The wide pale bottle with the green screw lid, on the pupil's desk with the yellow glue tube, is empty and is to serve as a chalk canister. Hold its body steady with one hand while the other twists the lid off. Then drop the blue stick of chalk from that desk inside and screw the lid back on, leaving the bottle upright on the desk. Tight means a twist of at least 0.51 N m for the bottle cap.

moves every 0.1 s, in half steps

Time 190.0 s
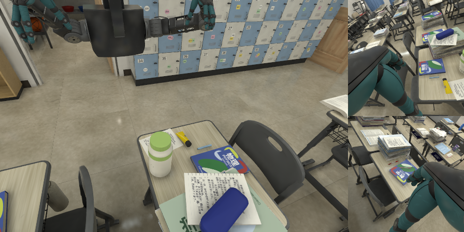C540 R412541385523597498445511417096t515488623i521606624m504606625r487607622e343521457 L528546458489597480431507572096t515512623i521394624m504394625r487393622e553558547

hold
B503500500
B511500501
B522500502
B534500503
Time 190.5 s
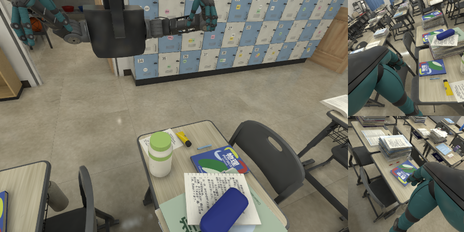C540 R414542381523597499445511417096t515488623i521606624m504606625r487607622e345521453 L531546454489597480431507572096t515512623i521394624m504394625r487393622e554558544

B544499503
B553499504
B560499504
B565499505
B569499505
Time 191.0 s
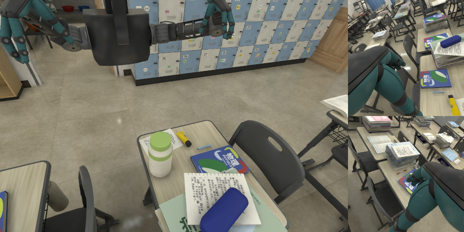C540 R428541353523597499446511416096t515488623i521606624m504606625r487607622e356521426 L543546428489597479430507571096t515512623i521394624m504394625r487393622e564558520

B571498505
B571497505
B568498505
B564498505
B558498504
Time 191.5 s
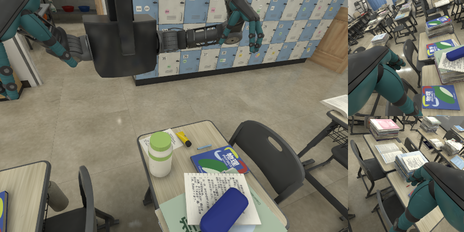C540 R444541320523597499448511415096t515488623i521606624m504606625r487607622e371521392 L557546397490597479429507570096t515512623i521394624m504394625r487393622e577558489

B551498504
B541498503
B531498503
B520499502
B510500501
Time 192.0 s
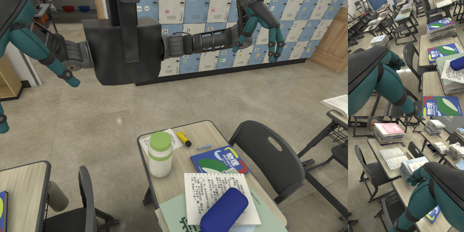C540 R451541304523597499449511415096t515488623i521606624m504606625r487607622e380521373 L564546382490597479428507569096t515512623i521394624m504394625r487393622e585558472

hold
hold
hold
hold
hold
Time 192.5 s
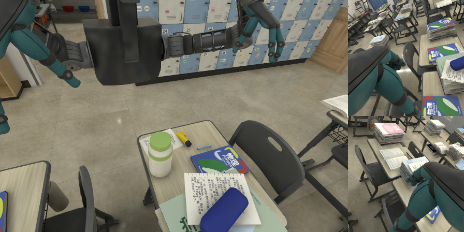C540 R451541304523597499449511415096t515488623i521606624m504606625r487607622e380521372 L564546382490597479428507569096t515512623i521394624m504394625r487393622e585558472

hold
hold
Lt500501500i500499500
Lt500506498i500493497m500496498r500499499
Lt500514493i500485492m500489494r500492496
Lt502520487i500479486m500483489r500484490
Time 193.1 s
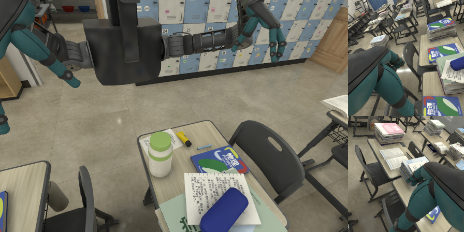C540 R451541304523597499449511415096t515488623i521606624m504606625r487607622e380521372 L564546382490597479428507569096t515521619i521386621m504387622r487388619e585558472

Lt502518486i500481485m500483488r500482488
Lt499511491
Lt499504496m500492493r500493494
Lt499501498r500494495
Lr500496496
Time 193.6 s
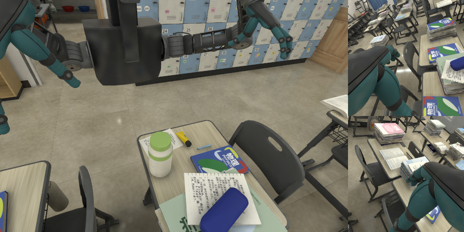C540 R451541304523597499449511415096t515488623i521606624m504606625r487607622e380521372 L564546382490597479428507569096t516536608i521371607m504371609r487372607e585558472

R503504503500506497500 L497504500499500501500t500494506i500511509m500512510r500513510
R508512512500516494500 L493514498497502503500t500488510i500512510m500512510r500513510
R516526523500532486500 L483528497494502508500t500488509i500513510m500513510r500512509
R529542539501552477500 L473546495491504514500t500490505i500506504m500506504
R536554549501568472500 L468560495487504518500t500498502i500502501m500501500
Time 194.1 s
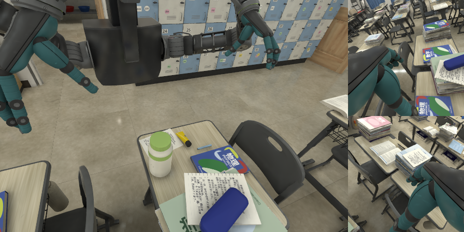C540 R456548309533594491429519432096t515488623i521606624m504606625r487607622e380521372 L560553381483595474429506570096t516522617i521384618m504384620r487384616e586562474

R540560556504578469500e517494503 L463568493485506519500t500495502i500507502m500504500
R542564559511580468500e525494501 L461570493485506519500t500504498i500501501m500501501
R544564558516580468500e531498495 L459570492484506521500t500501499m500500501
R544564555523580469500e534506490 L459570492484506521500t499498501i500497499m500498500
R545562553528580471500e534510487 L462570492485506522500t500486505i500507503m500504501
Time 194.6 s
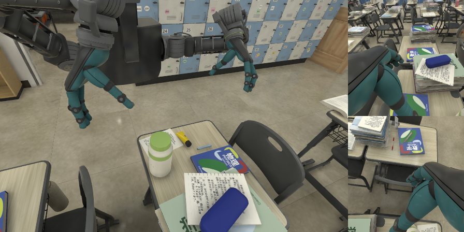C540 R467564324545585474411546497096t515488623i521606624m504606625r487607622e386521371 L549571379465586463432504573096t515521618i521386619m504384620r487384616e587571486

R545560553533578474500e533514482 L462570492485504522500t500499500i500500499m500501500
R543556551537578478500e529516481 L462570492484504521500i500499500m500499500
R543556548539578480500e523520481 L461572491485506519500i500496498m500498499
R541554546540578478500e512522480 L459572492485506519500
R540552545540576478500 L459572492484506521500
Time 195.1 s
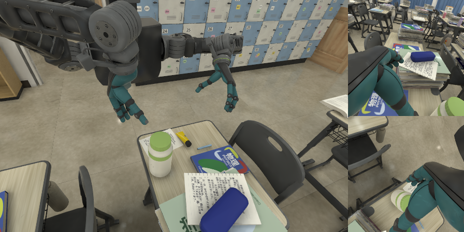C540 R477577335542586470439551561096t515488623i521606624m504606625r487607622e392525367 L539587376450575455434501575096t515521618i521386619m504385620r487384616e586576495

R537550542539576480500 L461572493484506521500
R536546540539578483500 L461572491487506521500
R536544538539578485500 L461570491487504521500
R535540533538578491500e490510493 L461570491484504521500
R532538530541578497500e494506497 L459572492484506521500
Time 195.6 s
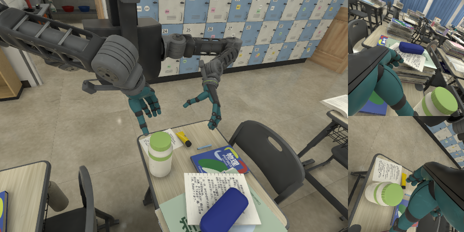C540 R486589346533591474502527596096t515488623i521606624m504606625r487607622e390530363 L529604374436557449438500578096t515521618i521385619m504385620r487384616e586581498

R529532528541578502500 L459574492484506521500
R526528522538578511500 L459572489485506519500
R524522516535578516500 L461570491485504519500
R522520515533574521500e514494503 L461568491485504519500e498550474
R518516510529562519500e513500499 L466558494488504517500e493552479
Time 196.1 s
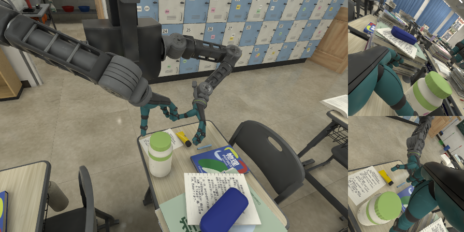C540 R492597353506600492568501573096t515488623i521606624m504606625r487607622e393529364 L516624371424536446442500582096t515521618i521385619m504385620r487384616e586592493

R513512507521546513500e509502497 L475542494491504511500
R508506503513528507500e503502497 L486526497494502508500
R503504503506512503500e500504497
L500502500
R500500500500500500500
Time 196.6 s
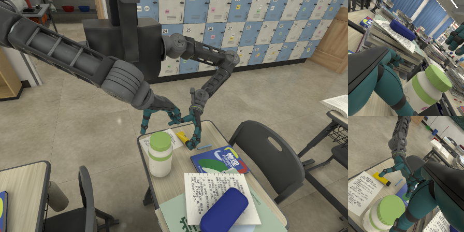C540 R493599354500600500580500560096t515488623i521606624m504606625r487607622e394529363 L514628371421530446443500582096t515521618i521385619m504385620r487384616e584599491

hold
R500504500 L496504496t500498501r500502501
R500514500 L489510488t500492503i500504501m500502500e493524484
R501530501 L477520475t500497501i500501500m500501500e491540470
R500548503 L461530459t500491503i500505502m500502501e486556450
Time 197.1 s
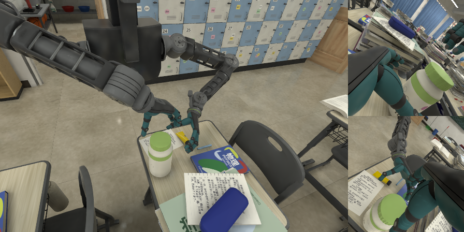C540 R494603354500600500580500560096t515488623i521606624m504606625r487607622e394530363 L510631367422531446443500582096t515516620i521388619m504386620r487386617e584603489

R500558503 L452534449t500485504i500508503m500504501
R500558500 L447532448t500479505i500511504m500506502
R501550501 L450524454t500509497i500496499m500499500
R501542501 L454516461m500497500
R500532500 L463510469m500496500
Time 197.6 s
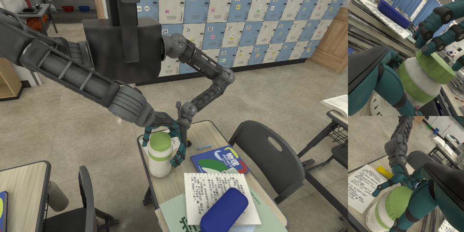C540 R494616355500600500580500560096t515488623i521606624m504606625r487607622e396535360 L498637355421531446444500583096t515516620i521388620m504387621r487386617e578616473

R500522500 L471506475e487516463
R500512500 L481504483e491508473
R500506500 L489502488t500501500e493504481
L492502494
R500500500
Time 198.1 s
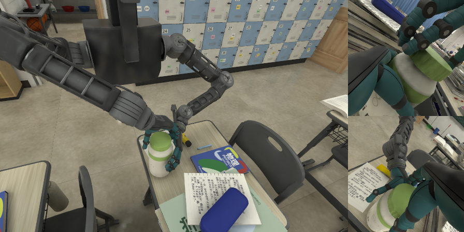C540 R494618355500600500580500560096t515488623i521606624m504606625r487607622e396536359 L494638352422531446443500582096t515520619i521387620m504386621r487386617e575619466

hold
hold
hold
R500502500t500505501i500495501m500495500r500495500 Lt500495503i500504503m500505503r500504503
R500504500
Ri500493501m500495500r500495500 Lt500495503i500505503m500506503r500505503
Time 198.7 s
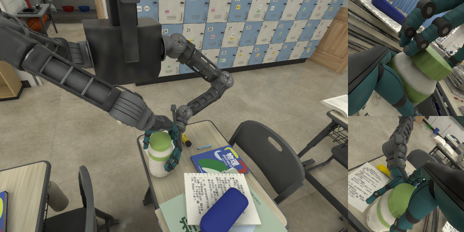C540 R494618354500600500580500560095t515492624i521601625m504603625r488603622e397536359 L494638352422531446443500582096t515517621i521389622m504390624r487389619e575619466

Rt500506500i500494500m500495500r500495500 Lt500495502i500507503m500506502r500506502
Rt500506500i500495500m500495500r500495500 Lt500495502i500502501m500505501r500506501
Rt500506500i500496500m500495500r500495500 Lt500499500m500505500r500505501
Rt500506500i500495500m500495500r500495500 L500500500m500505500r500506500
Rt500506500m500495500r500495500 Lm500505500r500506500
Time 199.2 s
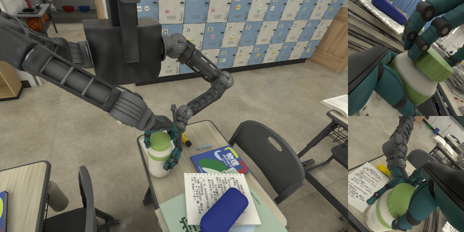C540 R494618355500600500580500560079t515500624i521593626m504595625r488595622e397536359 L494638352422531446443500582096t515514622i521391623m504398625r488397622e575619466

Rt500506500i500496500m500495500r500495500 Lm500506500r500505500
Rt500506500i500495500m500495500r500495500 Lm500505500r500506500
Rt500501500i500501500m500495500r500495500 Lm500505500r500506500
Rt500507500i500497500m500498500r500495500 Lm500505500r500505500
Rt501523499i500488500m500495500 Lm500505500r500506500
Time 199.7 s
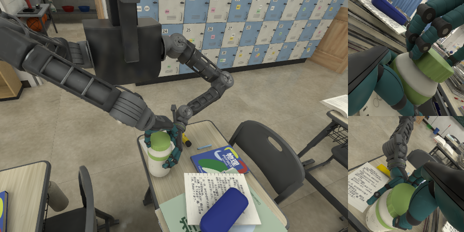C540 R494618355500600500580500560072t515504624i521591625m504590625r488587622e397536359 L494638352422531446443500582096t515514622i521392623m504406625r488406621e575619466

Rt502537495i499479499m500491499 Lm500501500r500506500
Rt502541493i499477499m500488499 Lt500486503i500510503m500503500r500498500
Rt502541492i499475498m500486498r500498500 Lt500471505i499518505m500508500
Lt501459503i499523505m500512500
Lm500514499r500502500
Rr500495500 Lt502465502i500522504r500504501
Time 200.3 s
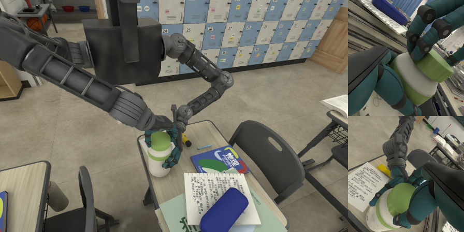C540 R494618354500600500580500560068t516507625i521590625m504590625r488585622e397536359 L494638352422531446443500582089t515506624i521397625m504407626r488406621e575619467

Lr500503501
Lr500501500
Li499518503m500514498r500504500
hold
Lr500502500
R500500500500498500500
R500500500500484500500
R500500500500468500500
R500500500500456500500
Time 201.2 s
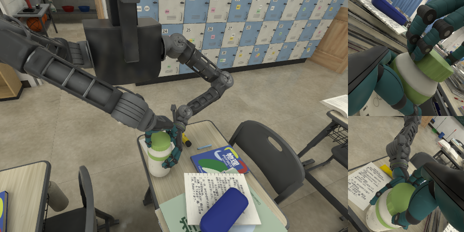C540 R494618354500600499575500566068t518507625i521590625m503590625r487583622e398538358 L494638352422531446443500582087t515506624i520400626m504407625r487406621e575619467

R499500501500448500500t496540491i500475498m502487499r501501500
R497500500501438501500t491540491r501503500
R499500499501428501500 Li500516503m500515499r500501500
R499500499500416500500t486539491r501494499
R501502501500404500500t484539491m503488498r501494499 Lt498469501i501512502m500517499r500502501
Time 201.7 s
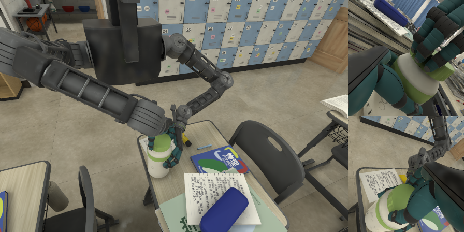C540 R493618353500600499528501596064t526509624i519588625m502589625r488584622e409547355 L495638352423531444441501581085t518504624i520402626m504406625r487406621e575620467

R501502501501398501500t482539490i502477498r500495500e586546506
R503502500501396501500t481540490m504488498r500497500
R506504500500398500500i501479498r500495500 Lt497469501r500506500
R507504502499400501500
R508504503499400501500t495540491i499481498r500494500
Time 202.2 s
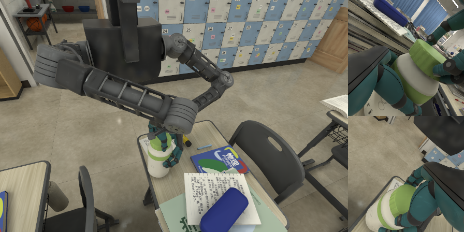C540 R493618352500600501452500588066t512507624i522586625m506590625r488587622e428555358 L495638352422530445442500582084t516504624i520403626m504406625r487407622e575619467

R508504503499400499500 Lt498469501i501511502r500502500
R510504504499400499500t497540492e529504516
R508504506499400499500e515500510
R510504507499400499500
R510502507497400497500t498539492
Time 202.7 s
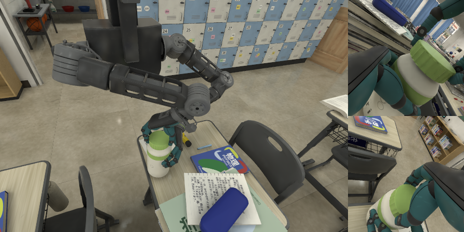C540 R494618352499600501401499511066t512508624i523586625m506591625r487587622e435554362 L494638352422530446443501582084t514505624i521404627m504407625r487407622e575620467

R511502509499400496500e490450512
R508502509500402497500e480444511 Lt501468501i501509502
R507502510501402499500t499538492m499484499e467452503
R505502509500400497500e455464493
R504502510500400497500t501538492r501493500
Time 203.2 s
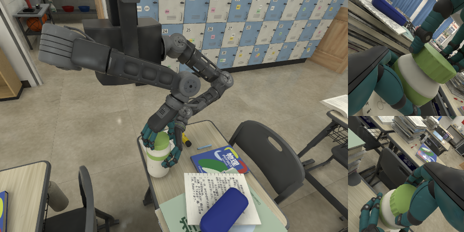C540 R495618352499600500422499438066t512509624i522587625m505592625r487588622e429543364 L494638352422530446443501582086t514505624i522402627m504407625r487407622e575620467

R503502509503402497500e434484477
R503502509503402497500e424492473
R501500507501402499500 Lt502468501i499511502m500515499
R498500507501400499500t502538492
R498500507501400499500
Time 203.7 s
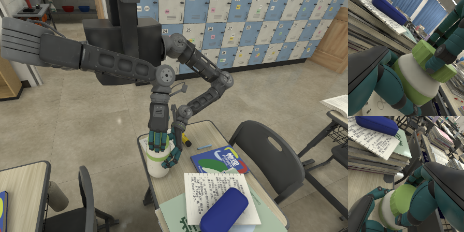C540 R496618354499600499497499400066t512508624i522587625m505591625r487588622e410541358 L494638352422530446443500582085t515505624i521402627m504407625r487407622e575619467

R496500504501402499500t503539492i498479499
R497500503501404499500
R496500501501412499500e418522487
R497500500501422499500
R497502500501436499500
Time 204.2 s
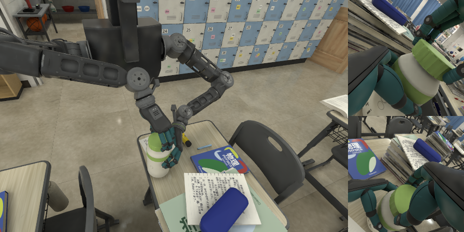C540 R495618355499600500576500435066t514508624i521587626m504590625r487587622e390545354 L494638352422531446443500582085t516504624i521401626m504407625r487407622e575619466

R499500499501452499500 Lt499470501m500517499
R500496500501472499500
R500490500
R501480499t502540492i499480498
R501474499
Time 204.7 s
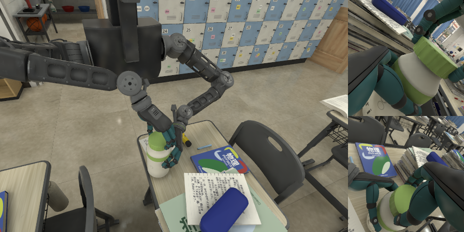C540 R495616355500600500589500454066t514508624i521586626m505590625r487587622e384548354 L494638352422531446443500582085t516504624i521401626m504407626r487407622e575619466

R500472500
R500474500
R500484500
R500494500
hold
Lt498470501i500510502
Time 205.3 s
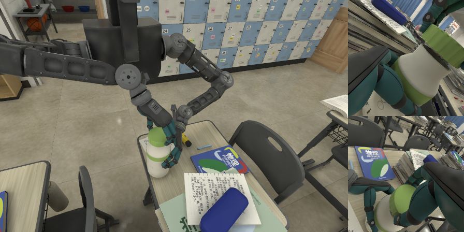C540 R495611355500600500588500453066t514508624i521586626m505590625r487587622e384546354 L494638352422531446443500582085t515504624i521402626m504407626r487407622e575619467

Lt499477502i500507502m500513500
R493494498t503540491m499486498r502494499 Lt500492501i500502500m500504500r500501500
R483490494499500499500 Lt500501500i500499500m500499500r500499500
R465484489496500496500 Lt500503500i500498500m500497500r500497500
R451482486493500493500e436500514 Lt500504500i500495499m500495500r500495500
R440484483488500484500 Lt500512496i500482490m500480495r500482496
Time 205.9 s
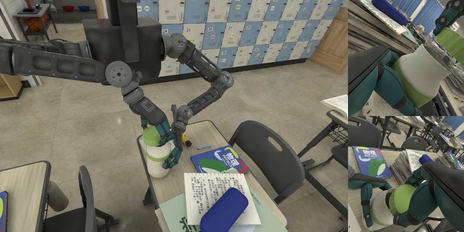C540 R490608353502600499588497453066t515508624i521587626m504590625r487586621e376546356 L494638352422531446443500582094t515509623i521397625m504404626r487405622e575619466

R435490481484500477500 L500500503t500515493i500481488r500482495
R430494481479500473500 L508498506t500513492i500487491r500485495
R431496483478500471500 L519494515t500504497i500501500m500496498
R434498483479500473500 L539488526t500498500i500505504
R440500486481500474500 L556482538t498497502
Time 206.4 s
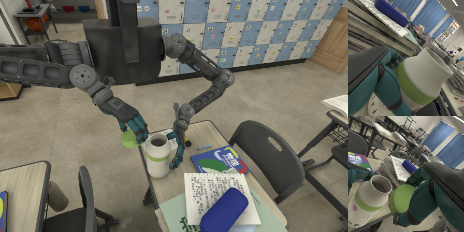C540 R474606348524595482585471456066t516508624i521587626m504590625r487586621e348558364 L496638354422531446443500582096t515523617i521382616m504385621r487384616e578617471

R454500489484500480500 L568476545503500494500t500499501
R468500492490500487500 L570472550506502486500
R486500494496500493500 L564476544515504469500
L554486537524504455500
L543496531531506443500
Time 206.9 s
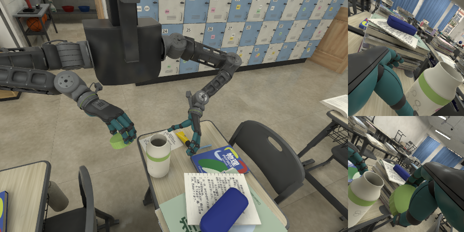C540 R466605346537589473580455460066t516508624i521587626m504590625r487586621e337567371 L514632366429550451445503583096t515522618i521385619m504385620r487384616e586597484

L536506529534508434500
L532510530538508430500
Rt500540492i498479498m501486499r502493500 L530512532538508430500
L530512529538510430500
L529514528538510430500
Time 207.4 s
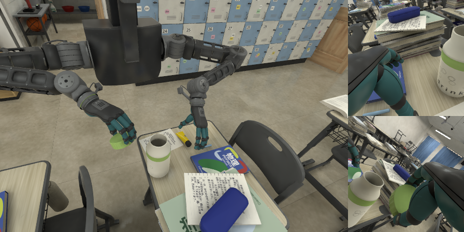C540 R466605346537589473580455460066t515508625i521587626m504590625r487586622e338567371 L525636375470593479453505588096t515522618i521385619m504385620r487384616e587586477

L530514526537508429500
L530516526536506430500
L528518526536506433500e484486413
L525518523533506439500e479484417
L521514516525506451500e482484434
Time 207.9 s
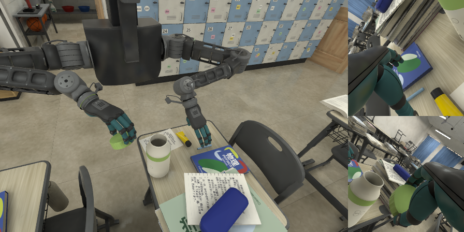C540 R466605346537589473580455460066t515508625i521587626m504590625r487586622e338566371 L535640384528596510462502592096t515522618i521385619m504385620r487384616e584583457

L512510510516504468500
R499500501 L506506506509502483500
hold
R500500500
hold
hold
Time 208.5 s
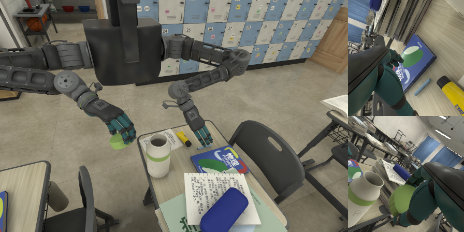C540 R466605346537589473580455460066t515508625i521587626m504590625r487586622e337567371 L537641386542589517464500593096t515522618i521385619m504385620r487384616e582582451

Lt500499501i499501501m500507501r500502501
Lt500496503i497504503m500533499r500519503
Lt500493504i495507504m501562478r501558492
Lt500492504i495508504m502559463r503571461
Lm503535460r503550451
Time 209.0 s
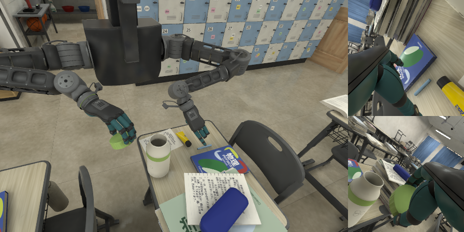C540 R466605346537589473580455460066t515508625i521587626m504590625r487586622e337567371 L537641385542589517464500593083t515516622i516391623m504445601r488442607e582582451

Lr502518460
hold
Lm500501495r500501494
Lr500500498
hold
hold
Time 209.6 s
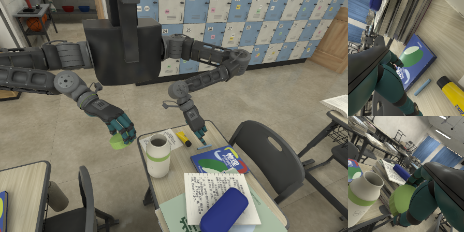C540 R466605346537589473580455460066t515508625i521587626m504590625r487586622e337567371 L537641385542589517464500593073t515513623i515394623m506456575r490460566e582582451

hold
L504506502t500488501i500516501
L506514503
L510526504t500487501i500508501
L510536504t500495500i500503500
L514542506i500504500m500500499
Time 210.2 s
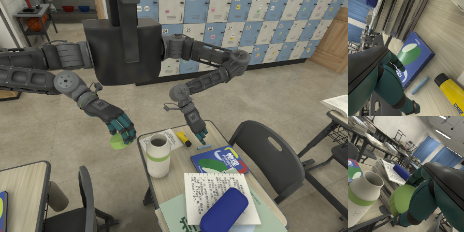C540 R466605346537589473580455460066t515508625i521587626m504590625r487586622e337567371 L539645386542589517463500593052t515499624i515408625m506456575r490460566e583584453

L514544506t500493501i500511500m500500498r500500498
L514542506500502500500t500497500i500502500m500500499r500500499
L511540506t500499499i500497499
L510534504m500500501r500500501
L506530503i500497500
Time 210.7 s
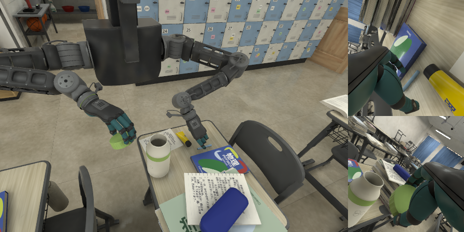C540 R466605346537589473580455460066t515508625i521587626m504590625r487586622e337567371 L542656388542589517464500593046t515495624i515412625m506456574r490460565e583589456

L504526502e500502500
L501522501
L503516500
L501514501
hold
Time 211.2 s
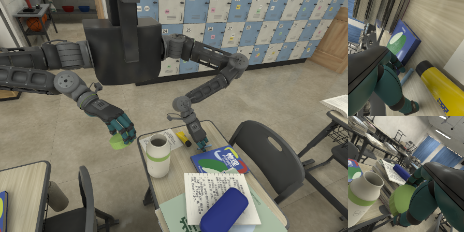C540 R466605346537589473580455460066t515508625i521587626m504590625r487586622e337567371 L543661388542589516464500593048t514497623i514411625m506456574r490460566e583589456

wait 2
L504506504t502496496i501505493
L505506509t501495493
L505508511t501495493i500504492
L505508509t501494492i500503492
L504508507t501494491i500504492
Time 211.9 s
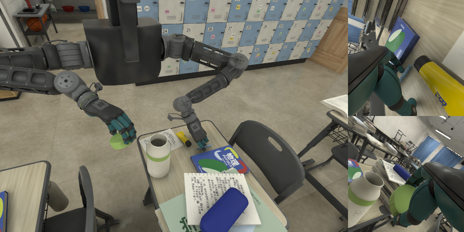C540 R466605346537589473580455460066t515508625i521587626m504590625r487586622e337567371 L544662390542589517464500593039t515491616i515417615m506456574r490460566e584590457

L504508507t501494492i501504493
L504508507t501494494i501505496
L504508507i501505498
L503506503t501495498i501504499
Lt501495500i501505500
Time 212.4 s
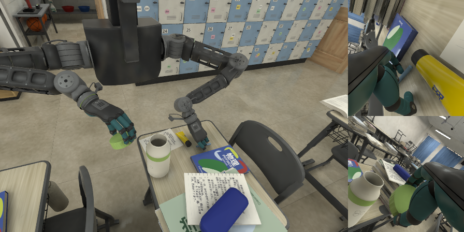C540 R466605346537589473580455460066t515508625i521587626m504590625r487586622e337567371 L545664391542589516464500593028t516483607i516424608m506456574r490460566e584591459

Lt501495500i501505500
Li500505500
Li500505500
Lt500499500i500505500
Lt500498500i501505500
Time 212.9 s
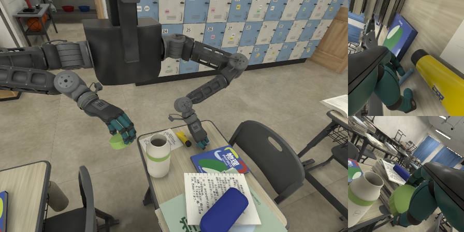C540 R466605346537589473580455460066t515508625i521587626m504590625r487586622e337567371 L545664391542589516464500593018t517477607i517432608m506456574r490460566e584591459

Lt500497500i501505500
Lt500496500i500505500
Lt500496500i500505500
Lt500496500i500505500
Lt501496500i501505500
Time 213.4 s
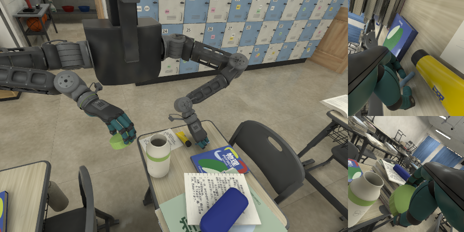C540 R466605346537589473580455460066t515508625i521587626m504590625r487586622e337567371 L545664391542589516464500593009t517472607i518439608m506456574r490460566e584591459

Lt501496500i501505500
Lt501496500i501505500
Lt500496500i500505500
Lt499496500i500505500
Lt500501499i500501499
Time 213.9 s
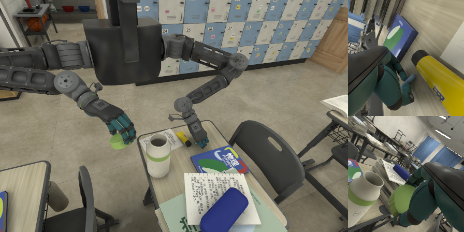C540 R466605346537589473580455460066t515508625i521587626m504590625r487586622e337567371 L545664391542589516464500593001t518467607i519445609m506456574r490460566e584591459

Lt500498498i501503498m500500499r500500499
Lt501495497i501506496m500500497r500500497
Lt501493497i501507496
Lt500497498i500504498m500500497r500500497
L500496500t500498498i501503498m500500497r500500497
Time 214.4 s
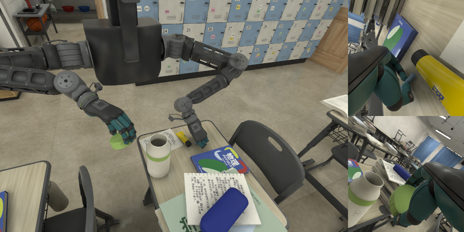C540 R466605346537589473580455460066t515508625i521587626m504590625r487586622e337567371 L545664391542589516464500593001t518466607i519445608m506456571r490460563e584591459

L500490500m500500497
L499478499499500501500m500500497r500500497
L496466496498500504500t500499499m500500497
L488446490493498513500
L479428481487496524500t499498499i500504498m500499498r500499499
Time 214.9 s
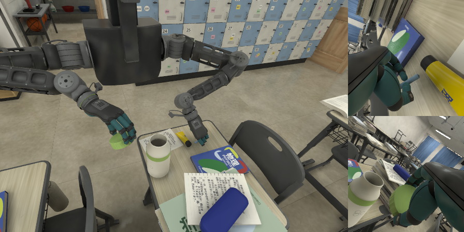C540 R466605346537589473580455460066t515508625i521587626m504590625r487586622e337567371 L543657390539591515464500593000t518466606i519445608m506456566r490459559e585588461

L468412472481494535500e511468529
Rt501540491m499486498r503493500 L460402467479494542500e511466529
L456396465476494545500e508464526
Re503494500 L454396464476494548500
L457398464476494548500t500497499i501505498r500499499
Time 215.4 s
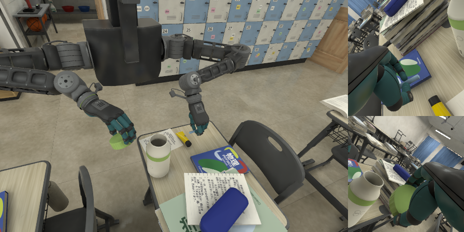C540 R466605346537589473580455460066t515508624i521587626m503590625r487587622e337567371 L533636382508600499459504591000t517466606i519445608m506455565r490459558e587580467

L457398464476494548500t501496498i501506497m500500499r500499498
L457402464475494546500t501495498m500500498
L454406464473494547500t500496498
L450424462475494549500t500495498i501506497r500499499
L447444459475494549500t500494497i501507496
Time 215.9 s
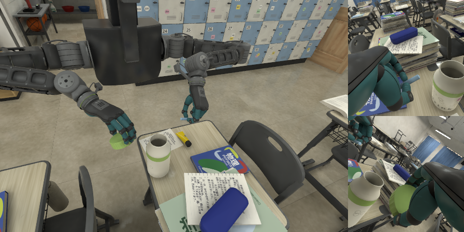C540 R466605346537589473580455460066t515508624i521587626m503590625r487587622e337566371 L518608371464590475451505587000t518466606i519446608m506455563r490457556e587577470

L440466455473494550500i502508496m500500499
L437484452472494552500t501493496i502508495
L437496452473494550500e491540467
L437498452475494546500
L440500458481494538500
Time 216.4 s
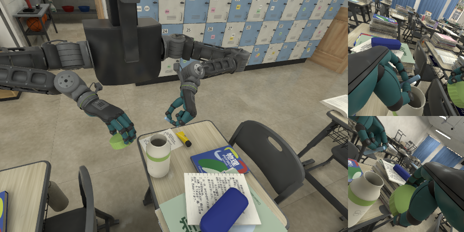C540 R466605346537589473580455460066t515508624i521587626m503590625r487587622e338566371 L502602357433559455445502583000t518466606i520446608m506455563r490457556e585586462

L447502462487496527500
L462504472493498513500t500494497i500506496
L476504481t499497498i499504497
Li499503498m500500501
L496500498499500501500t500498499m500500502r500501501
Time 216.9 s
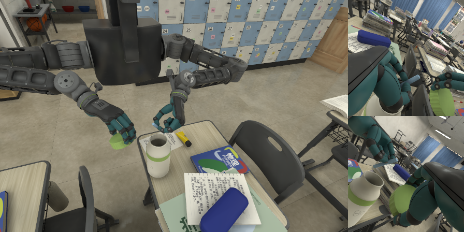C540 R466605346537589473580455460066t515508624i521587626m503590625r487587622e338566371 L493603351427547450443500582000t518466606i519446608m506455563r490457556e582593453

hold
Lr500501502
L500502500
L500508500
L500516500
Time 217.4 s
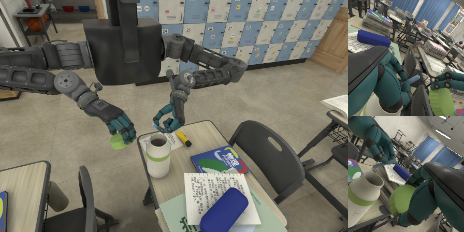C540 R466605346537589473580455460066t515508624i521587626m503590625r487587622e337566371 L492603351427547450443500582000t518466606i519446608m506455564r490458558e582594454

L500528500e501504504
L500536500e498510504
L501532499
L500524500
L500512500
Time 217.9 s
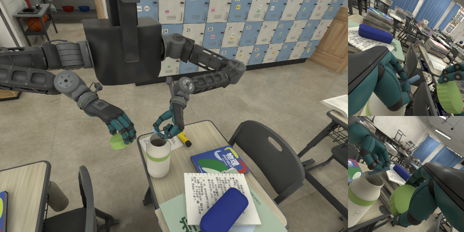C540 R466605346537589473580455460066t515508624i521587626m503590625r487587622e337566371 L493610351427547450443500582000t518466606i519446608m506455564r490458558e581597455

hold
hold
Lt500499499m500500501
L500498500t500499500i500501500m500500501
Rt500540492i499480498m501486499r502494500 Lt500501500i500499500m500500499
Lt500504501i500497500m500500499
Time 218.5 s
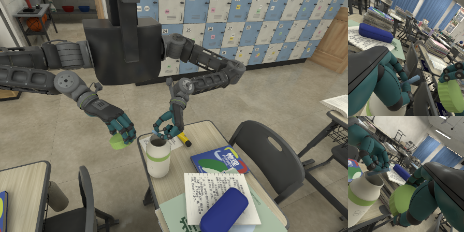C540 R466605346537589473580455460066t515508625i521587626m503590625r487587622e337566371 L492611351427547450443500582000t518466607i519445609m506455565r490458558e581597455

Lt500506501i499495500
L501500501t499509499i498486499m500500502r500501504
L510498507t499506499m500501507r500501505
L522494515m500502508r500501505
L546494531m500501507r500501504
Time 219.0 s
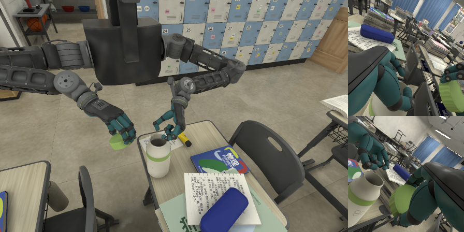C540 R466605346537589473580455460066t514508625i521587626m504590626r487587622e337566371 L494610352427547450443500582016t517475606i517431607m506457570r490459563e582596457

L564500544r500501503
L572520555497500503500m500499502
L567542558494500508500r500500501
L551564554491500514500
L534578545490500518500e494522580
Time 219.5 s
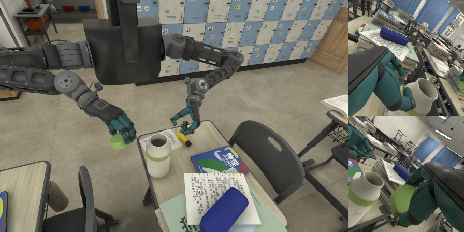C540 R466605346537589473580455460066t514508625i521587626m504590626r487587622e337566371 L510617365425541448443501582017t517475606i517431607m506456574r490460566e586595483

L519572534490500515500e490526556
L511554526493500513500e488530539
L505530514496500507500
hold
Rt502539491 L501500499
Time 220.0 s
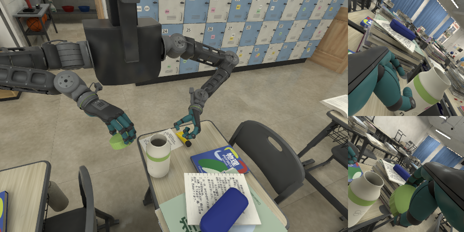C540 R466605346537589473580455460066t514508625i521587626m504590626r487587622e337566371 L513628371422531446443500582017t517475606i517431607m506456574r490460566e584600492

hold
hold
Lt500503504i499495503m500500503
Lt501517513i499478508m499492520r500501510
Lt500537514i501459506m497462539r498482538
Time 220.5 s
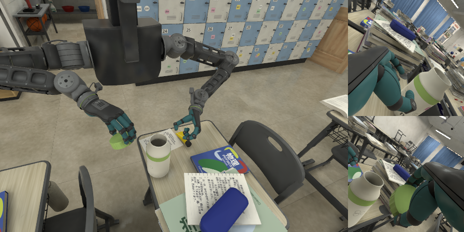C540 R466605346537589473580455460066t514508624i521587626m504590626r487587622e337566371 L513628371422531446443500582025t517480611i516423612m507456580r490460568e584600492

Lt497551500i503454499m496431534r496439547
Lt497543489i505462492m498424513r496420530
Lt496525486i504479492m502454498r500428500
Lt500509492m502478493
Lt501503496m501492496r501485492
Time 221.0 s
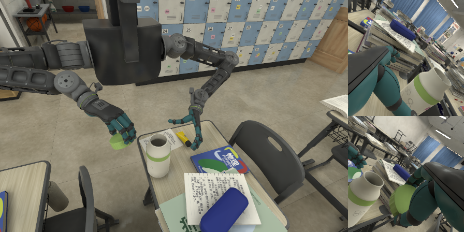C540 R466605346537589473580455460066t514508624i521587626m504590626r487587622e337566371 L513628371422531446443500582096t514535608i521371607m504374610r488372606e584600492

Lt501498501i500503503m500500502r500501502
L493506493t500490508i500512510m500510509r500510509
Rt503539492 L483512483t500489509i500512510m500511509r500511509
L465522467t500490508i500513510m500512509r500511509
L452532452t500493504i500507504m500505503r500505503
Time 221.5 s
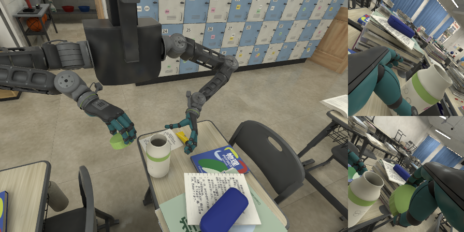C540 R466605346537589473580455460066t515508624i521587626m504590626r487587622e337566371 L508632366422531446443500582096t515524616i521384619m504384620r487383616e583605487

L445534445t500495503i500505503m500504503r500505503
L443530446t500496502e475552427
L449522455t500499501i500504502m500503501e476540434
L457512461t500507496i500501500m500501500e477532444
L465508469500500500500t500501500e481524457
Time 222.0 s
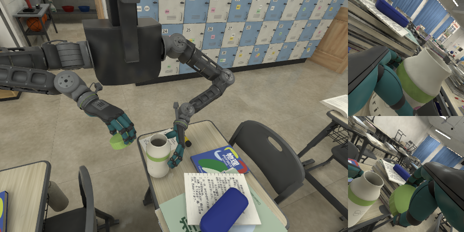C540 R466605346537589473580455460066t515508624i521587626m504590626r487587622e338566371 L496638354422531446443500582096t515523618i521389621m504388622r488387618e577617470

L472504477t500490503i500505502m500503501
L482504484t500478506i500511503m500506501
L489504491t500502499i500498500m500499500
Lt500507498i500494498
hold
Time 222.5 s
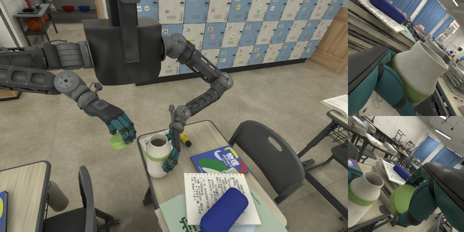C540 R466605346537589473580455460066t515508624i521587626m504590626r487587622e338566371 L492638351422531446443500582096t515518620i521389621m504388622r488387618e574620465

Lt500502499
hold
Lt500497502i500504502m500504502r500503502
R503500500501500501500 Lt500496503i500506503m500505503r500504503
R508500500503500506500 Lt500495503i500506503m500505503r500504503
R518500499507500510500 Lt500493503i500505503m500505502r500505502
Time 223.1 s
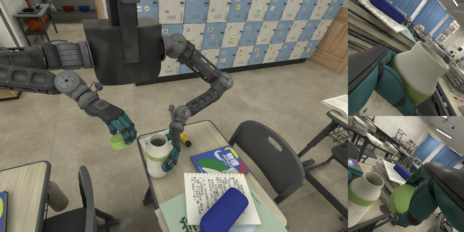C540 R466605346535590474580457459066t515508624i521587626m504590626r487587622e339565370 L492638351422531446443500582096t515516622i521393623m504392625r488390620e574620465

R526500498511500514500 Lt500498501i500499500m500506501r500506501
R530500496514500517500 Lm500505500r500506501
R533500497512500519500 Lm500505500r500506500
R533502497514500520500t501540491 Lm500505500r500505500
R534502498515500519500 Lm500505500r500505500
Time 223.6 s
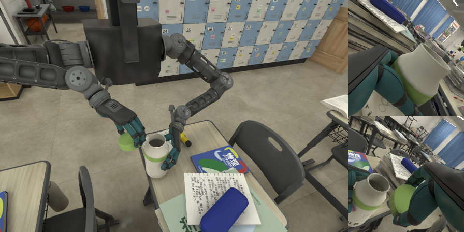C540 R473606345521597484586474456066t515508624i521587626m504590626r487587622e351556363 L492638351422531446443500582096t515514622i521392623m504400625r488400621e574620465

R533502497515500519500 Lm500505500r500505500
R533504497512500519500 Lm500505500r500505500
R533502497512500519500 Lm500505500r500505500
R531502498514500517500e560472487 Lt500496501i500503501m500501500r499500500
R524502499510500513500 Lt500480505i500512504m500504500r500499500
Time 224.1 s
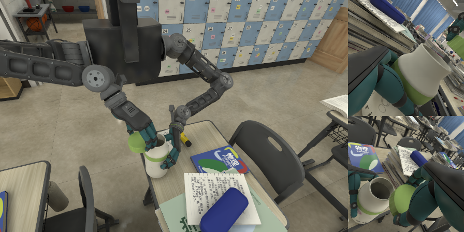C540 R481607345504600497588495454066t515508624i521587626m504590626r487587622e367548358 L492638351422531446443500582096t515514622i521393624m504405625r488406621e574620465

R516502499505500509500 Lt501465505i500520505m500509500
R508502500504500504500 Lt501459503i499522504m500514499
Lt501462502m500515499r500507501
Lt501460502i500520503m500519499r500509501
Lm500519498
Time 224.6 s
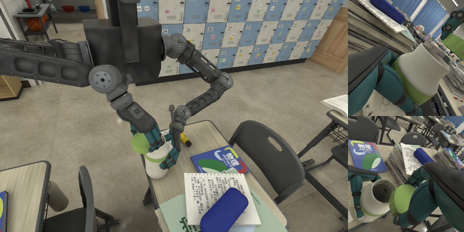C540 R483607345500600500588500453066t515508624i521587626m504590626r487587622e371547357 L492638351422531446443500582088t515506625i520402626m504405625r487405622e574620465

R501500501 Lt500461501i500517502
R507502507506500494500
R514506514513500488500t500539491
R519508520519500482500
R521508522517500481500
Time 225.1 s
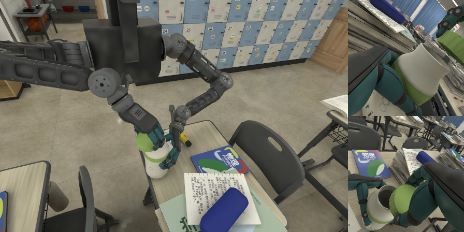C540 R486608349509599510588497453066t515508624i521587626m504590626r487587622e370549356 L492638351422531446443500582087t515506625i520404626m504405625r487406622e574620465

R521510522512500486500
R522514520
R519514517501500499500 L500500500
R514514512
R508512509
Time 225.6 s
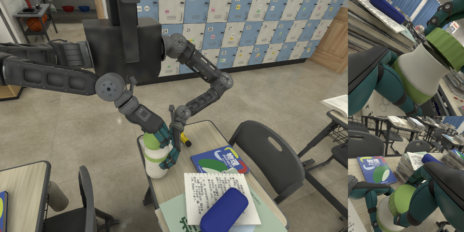C540 R491612353513598513588494453066t515508624i521587626m504590626r487587622e373551355 L492638351422531446443500582087t516506625i520404626m504405625r487406622e574620465

R507508507
R507504507 Lt498461501i500515502
R507502507
R506502506499500501500
R504504504494500506500
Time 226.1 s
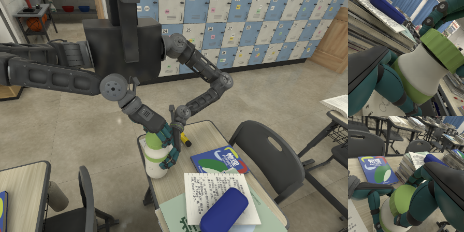C540 R493613354513598513588495453066t514508624i521586626m504590626r487587622e375551354 L492638351422531446443500582087t515506625i520404626m504405625r487406622e574620465

R504508504491500508500
R503512503488500511500e528478504
R503514503488500514500
R501514501488500514500
R501516501490500510500
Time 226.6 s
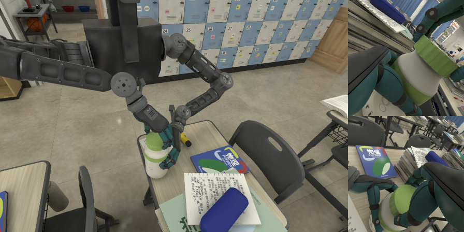C540 R493616355503600504588499453066t514508624i521586626m504590626r487587622e381547355 L492638351422531446443500582087t515506625i520404626m504405625r487406622e574620465

R500516500493500507500
R499510499496500504500t503540492m500486498
Lt498462502m501518499
hold
hold
R501502499500518500500 Li501514502
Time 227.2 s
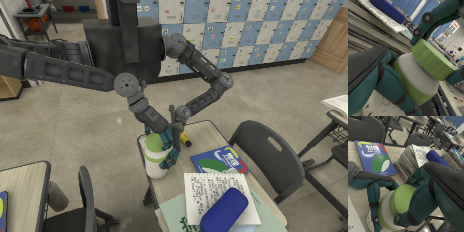C540 R493618355500600500589500453066t515507624i521586626m504590625r487587622e383546354 L492638351422531446443500582087t515507625i520403626m504405626r487405622e575620465

R503502497500538500500
R504504499500556500500
R506502497500570500500
R506502494500582500500e575472512
R506502494500592500500e587474516
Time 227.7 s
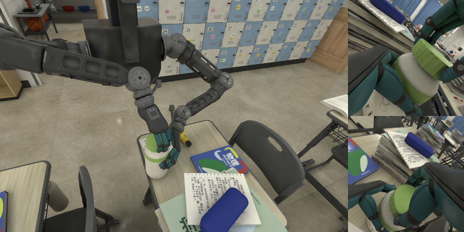C540 R494618354500600500555500416066t515507624i521586626m504590625r488587622e394541356 L492638351422531446443500582087t515507625i521403626m505405626r487405622e575620465

R504502493500596500500e593480519
R503502492500598500500e593492519
R502502490500598500500e587500519
R500504492503598500500e582508519
R499504493503598500500
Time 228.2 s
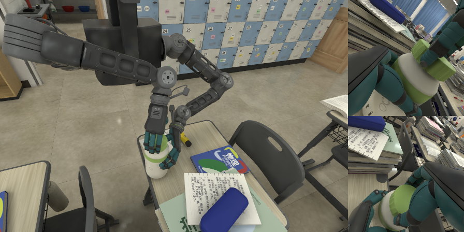C540 R494618351500600500473500404066t515507624i521586626m504590625r488586622e416539361 L492638351422531446443500582087t515506625i521403626m505405626r487405622e575620465

R496504493500596500500
R496504496500596500500 Lt498463502
R493504496501598499500
R493504496501598499500
R492504497503598500500
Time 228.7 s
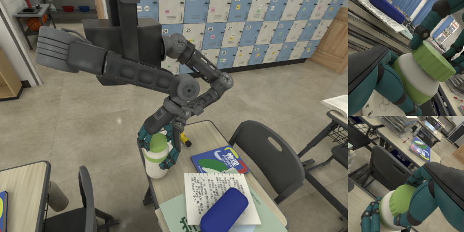C540 R493618349500600499410500457066t515507624i521586626m504590625r488586622e429546363 L492638351422531446443500582087t515507625i521403626m505405626r487405622e575620465

R493504498501596499500
R492504500501596499500
R490504501501598499500e499522490
R491504503501598499500
R491504503500598497500
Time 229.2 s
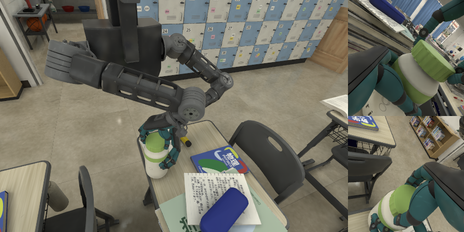C540 R491618349500600500405500532066t515507624i521586626m504590625r488586622e431553361 L492638351422531446443500583087t514507625i521403626m505405626r488405622e575620465

R493504504500596497500
R493504504501598499500
R494504506500598500500 Lt500463502i499513502m499519498r500508501
R494504508499598499500e428484477
R494504508499596499500 L500500500
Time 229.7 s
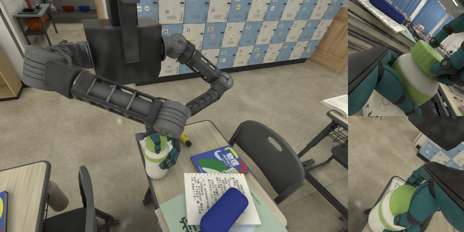C540 R489618351499600500470500595066t514507624i521586626m504590625r488586622e418554355 L492638351422531446444500583087t514506625i521403626m504405626r487405622e575620465

R497504508500590497500
R498504507500582497500
R500504506499572499500
R500502506500562500500t506541492i498481498m500487499
R503502506500552500500
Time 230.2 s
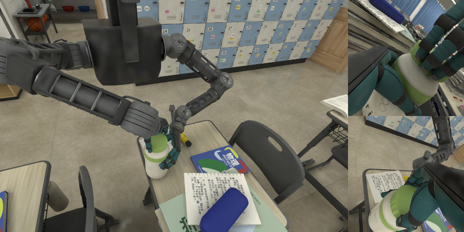C540 R489618353500600501536500593066t509507624i521585626m505590625r488588622e401549353 L492638351421531447444500583087t514507625i520403626m504405626r487405622e575620465

R503502503499544499500t512541492r501493500
R504502502497536500500
R503502500497530500500t515541492m498486499r500493500
hold
Rt517541492
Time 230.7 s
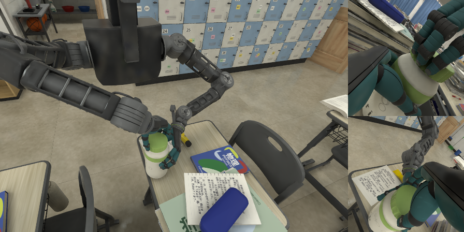C540 R489618354500600500557500582066t508507624i522585626m505590625r488589622e395547353 L492638351420530448445500584087t514507624i520403626m504405626r487406622e575619465

R501502499500508500500 Lt502464502r500507500
Rt518541491
Rt514532496i498486499m499490499r500495500 Lt501473503i500510502m500514499r500505500
Rt504511500i499495500m500497500r500498500 Lt500491502i500503501m500505500r500502500
R501500499t499499500i500501500m500501500r500501500 Lt500501500i500499500m500499500r500499500
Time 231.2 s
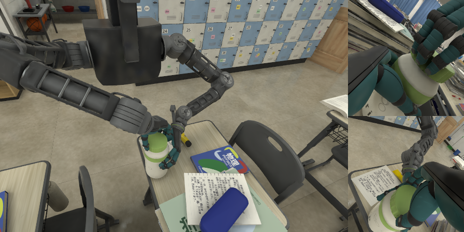C540 R489618354500600501558499582066t510507624i522585626m505590625r488588622e395547353 L492638351420530448445500584088t514507624i521403627m504405626r487406622e575619465

Rt499497500i500503500m500503500r500504500 Lt500503499i500498500m500496500r500496500
Rt500496500i499505500m500505500r500506500 Lt500504498i500496499m500495500r500494500
Rt503483499i499516500m500516500r500516500 Lt500511494i500486493m500480494r500482495
R500498500t505482498i499519498m499513500 L501500501t501516490i500484491m500483494
R500490500t505488499i499513498r500511499 L510498507t497509495r500487495
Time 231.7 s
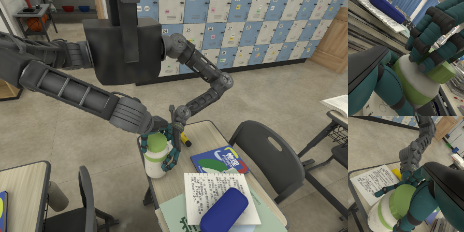C540 R489618354500600500560500580096t511490623i522602625m505605626r488603622e395546354 L492638351422531446443500582096t514520618i521389622m504388622r487390619e575620465

R500478500i500504499 L522496515t502500499i500496496
R496458498497500497500e488476511 L539492526501500499500t499497502i501500500
R486442494493500493500t501501501 L553484538503500494500i500502501
R469428485486500483500 L563466543509500486500t501500501i500501501
R451424478479500473500i500501500 L564448544518500475500
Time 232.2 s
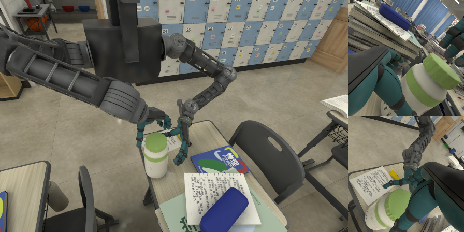C540 R486607352506600495560500580096t515487623i521605625m504606625r488607621e388541356 L503635359423536447443500582096t513521618i521385619m504385620r487385617e581611474

R441428470474500467500 L558434538523500467500
R437434469474500467500 L553430535526500461500
R448446475477500473500 L542440529525502465500
R462460481484500480500 L529456525519502474500e507444510
R479478490490500487500 L515474513512502483500e504464502
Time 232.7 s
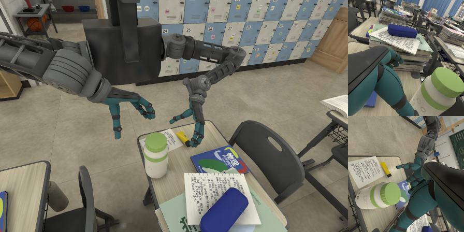C540 R474591345531592475560501580096t515488623i521606624m504606625r488607621e363541363 L516621367438565457443500582096t515521618i521385619m504385620r487385616e587587480

Le503484500
L501498499
hold
hold
hold
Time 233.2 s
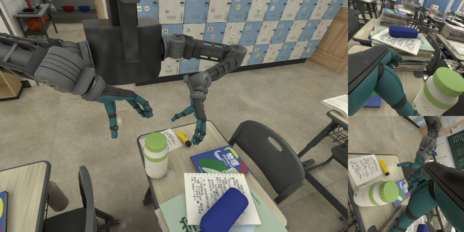C540 R473590344534590474561501580096t515488623i521606624m504606625r488607621e361542363 L517619368440568459443500582096t515521618i521385619m504385620r487385616e587585480

hold
hold
hold
hold
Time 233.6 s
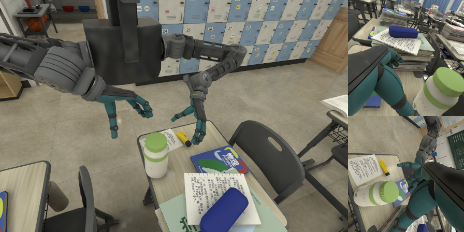C540 R473590344533590474561501580096t515488623i521606624m504606625r488607621e361542363 L517619368440568459443500582096t515521618i521385619m504385620r487385616e588585480

hold
hold
hold
hold
hold
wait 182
done
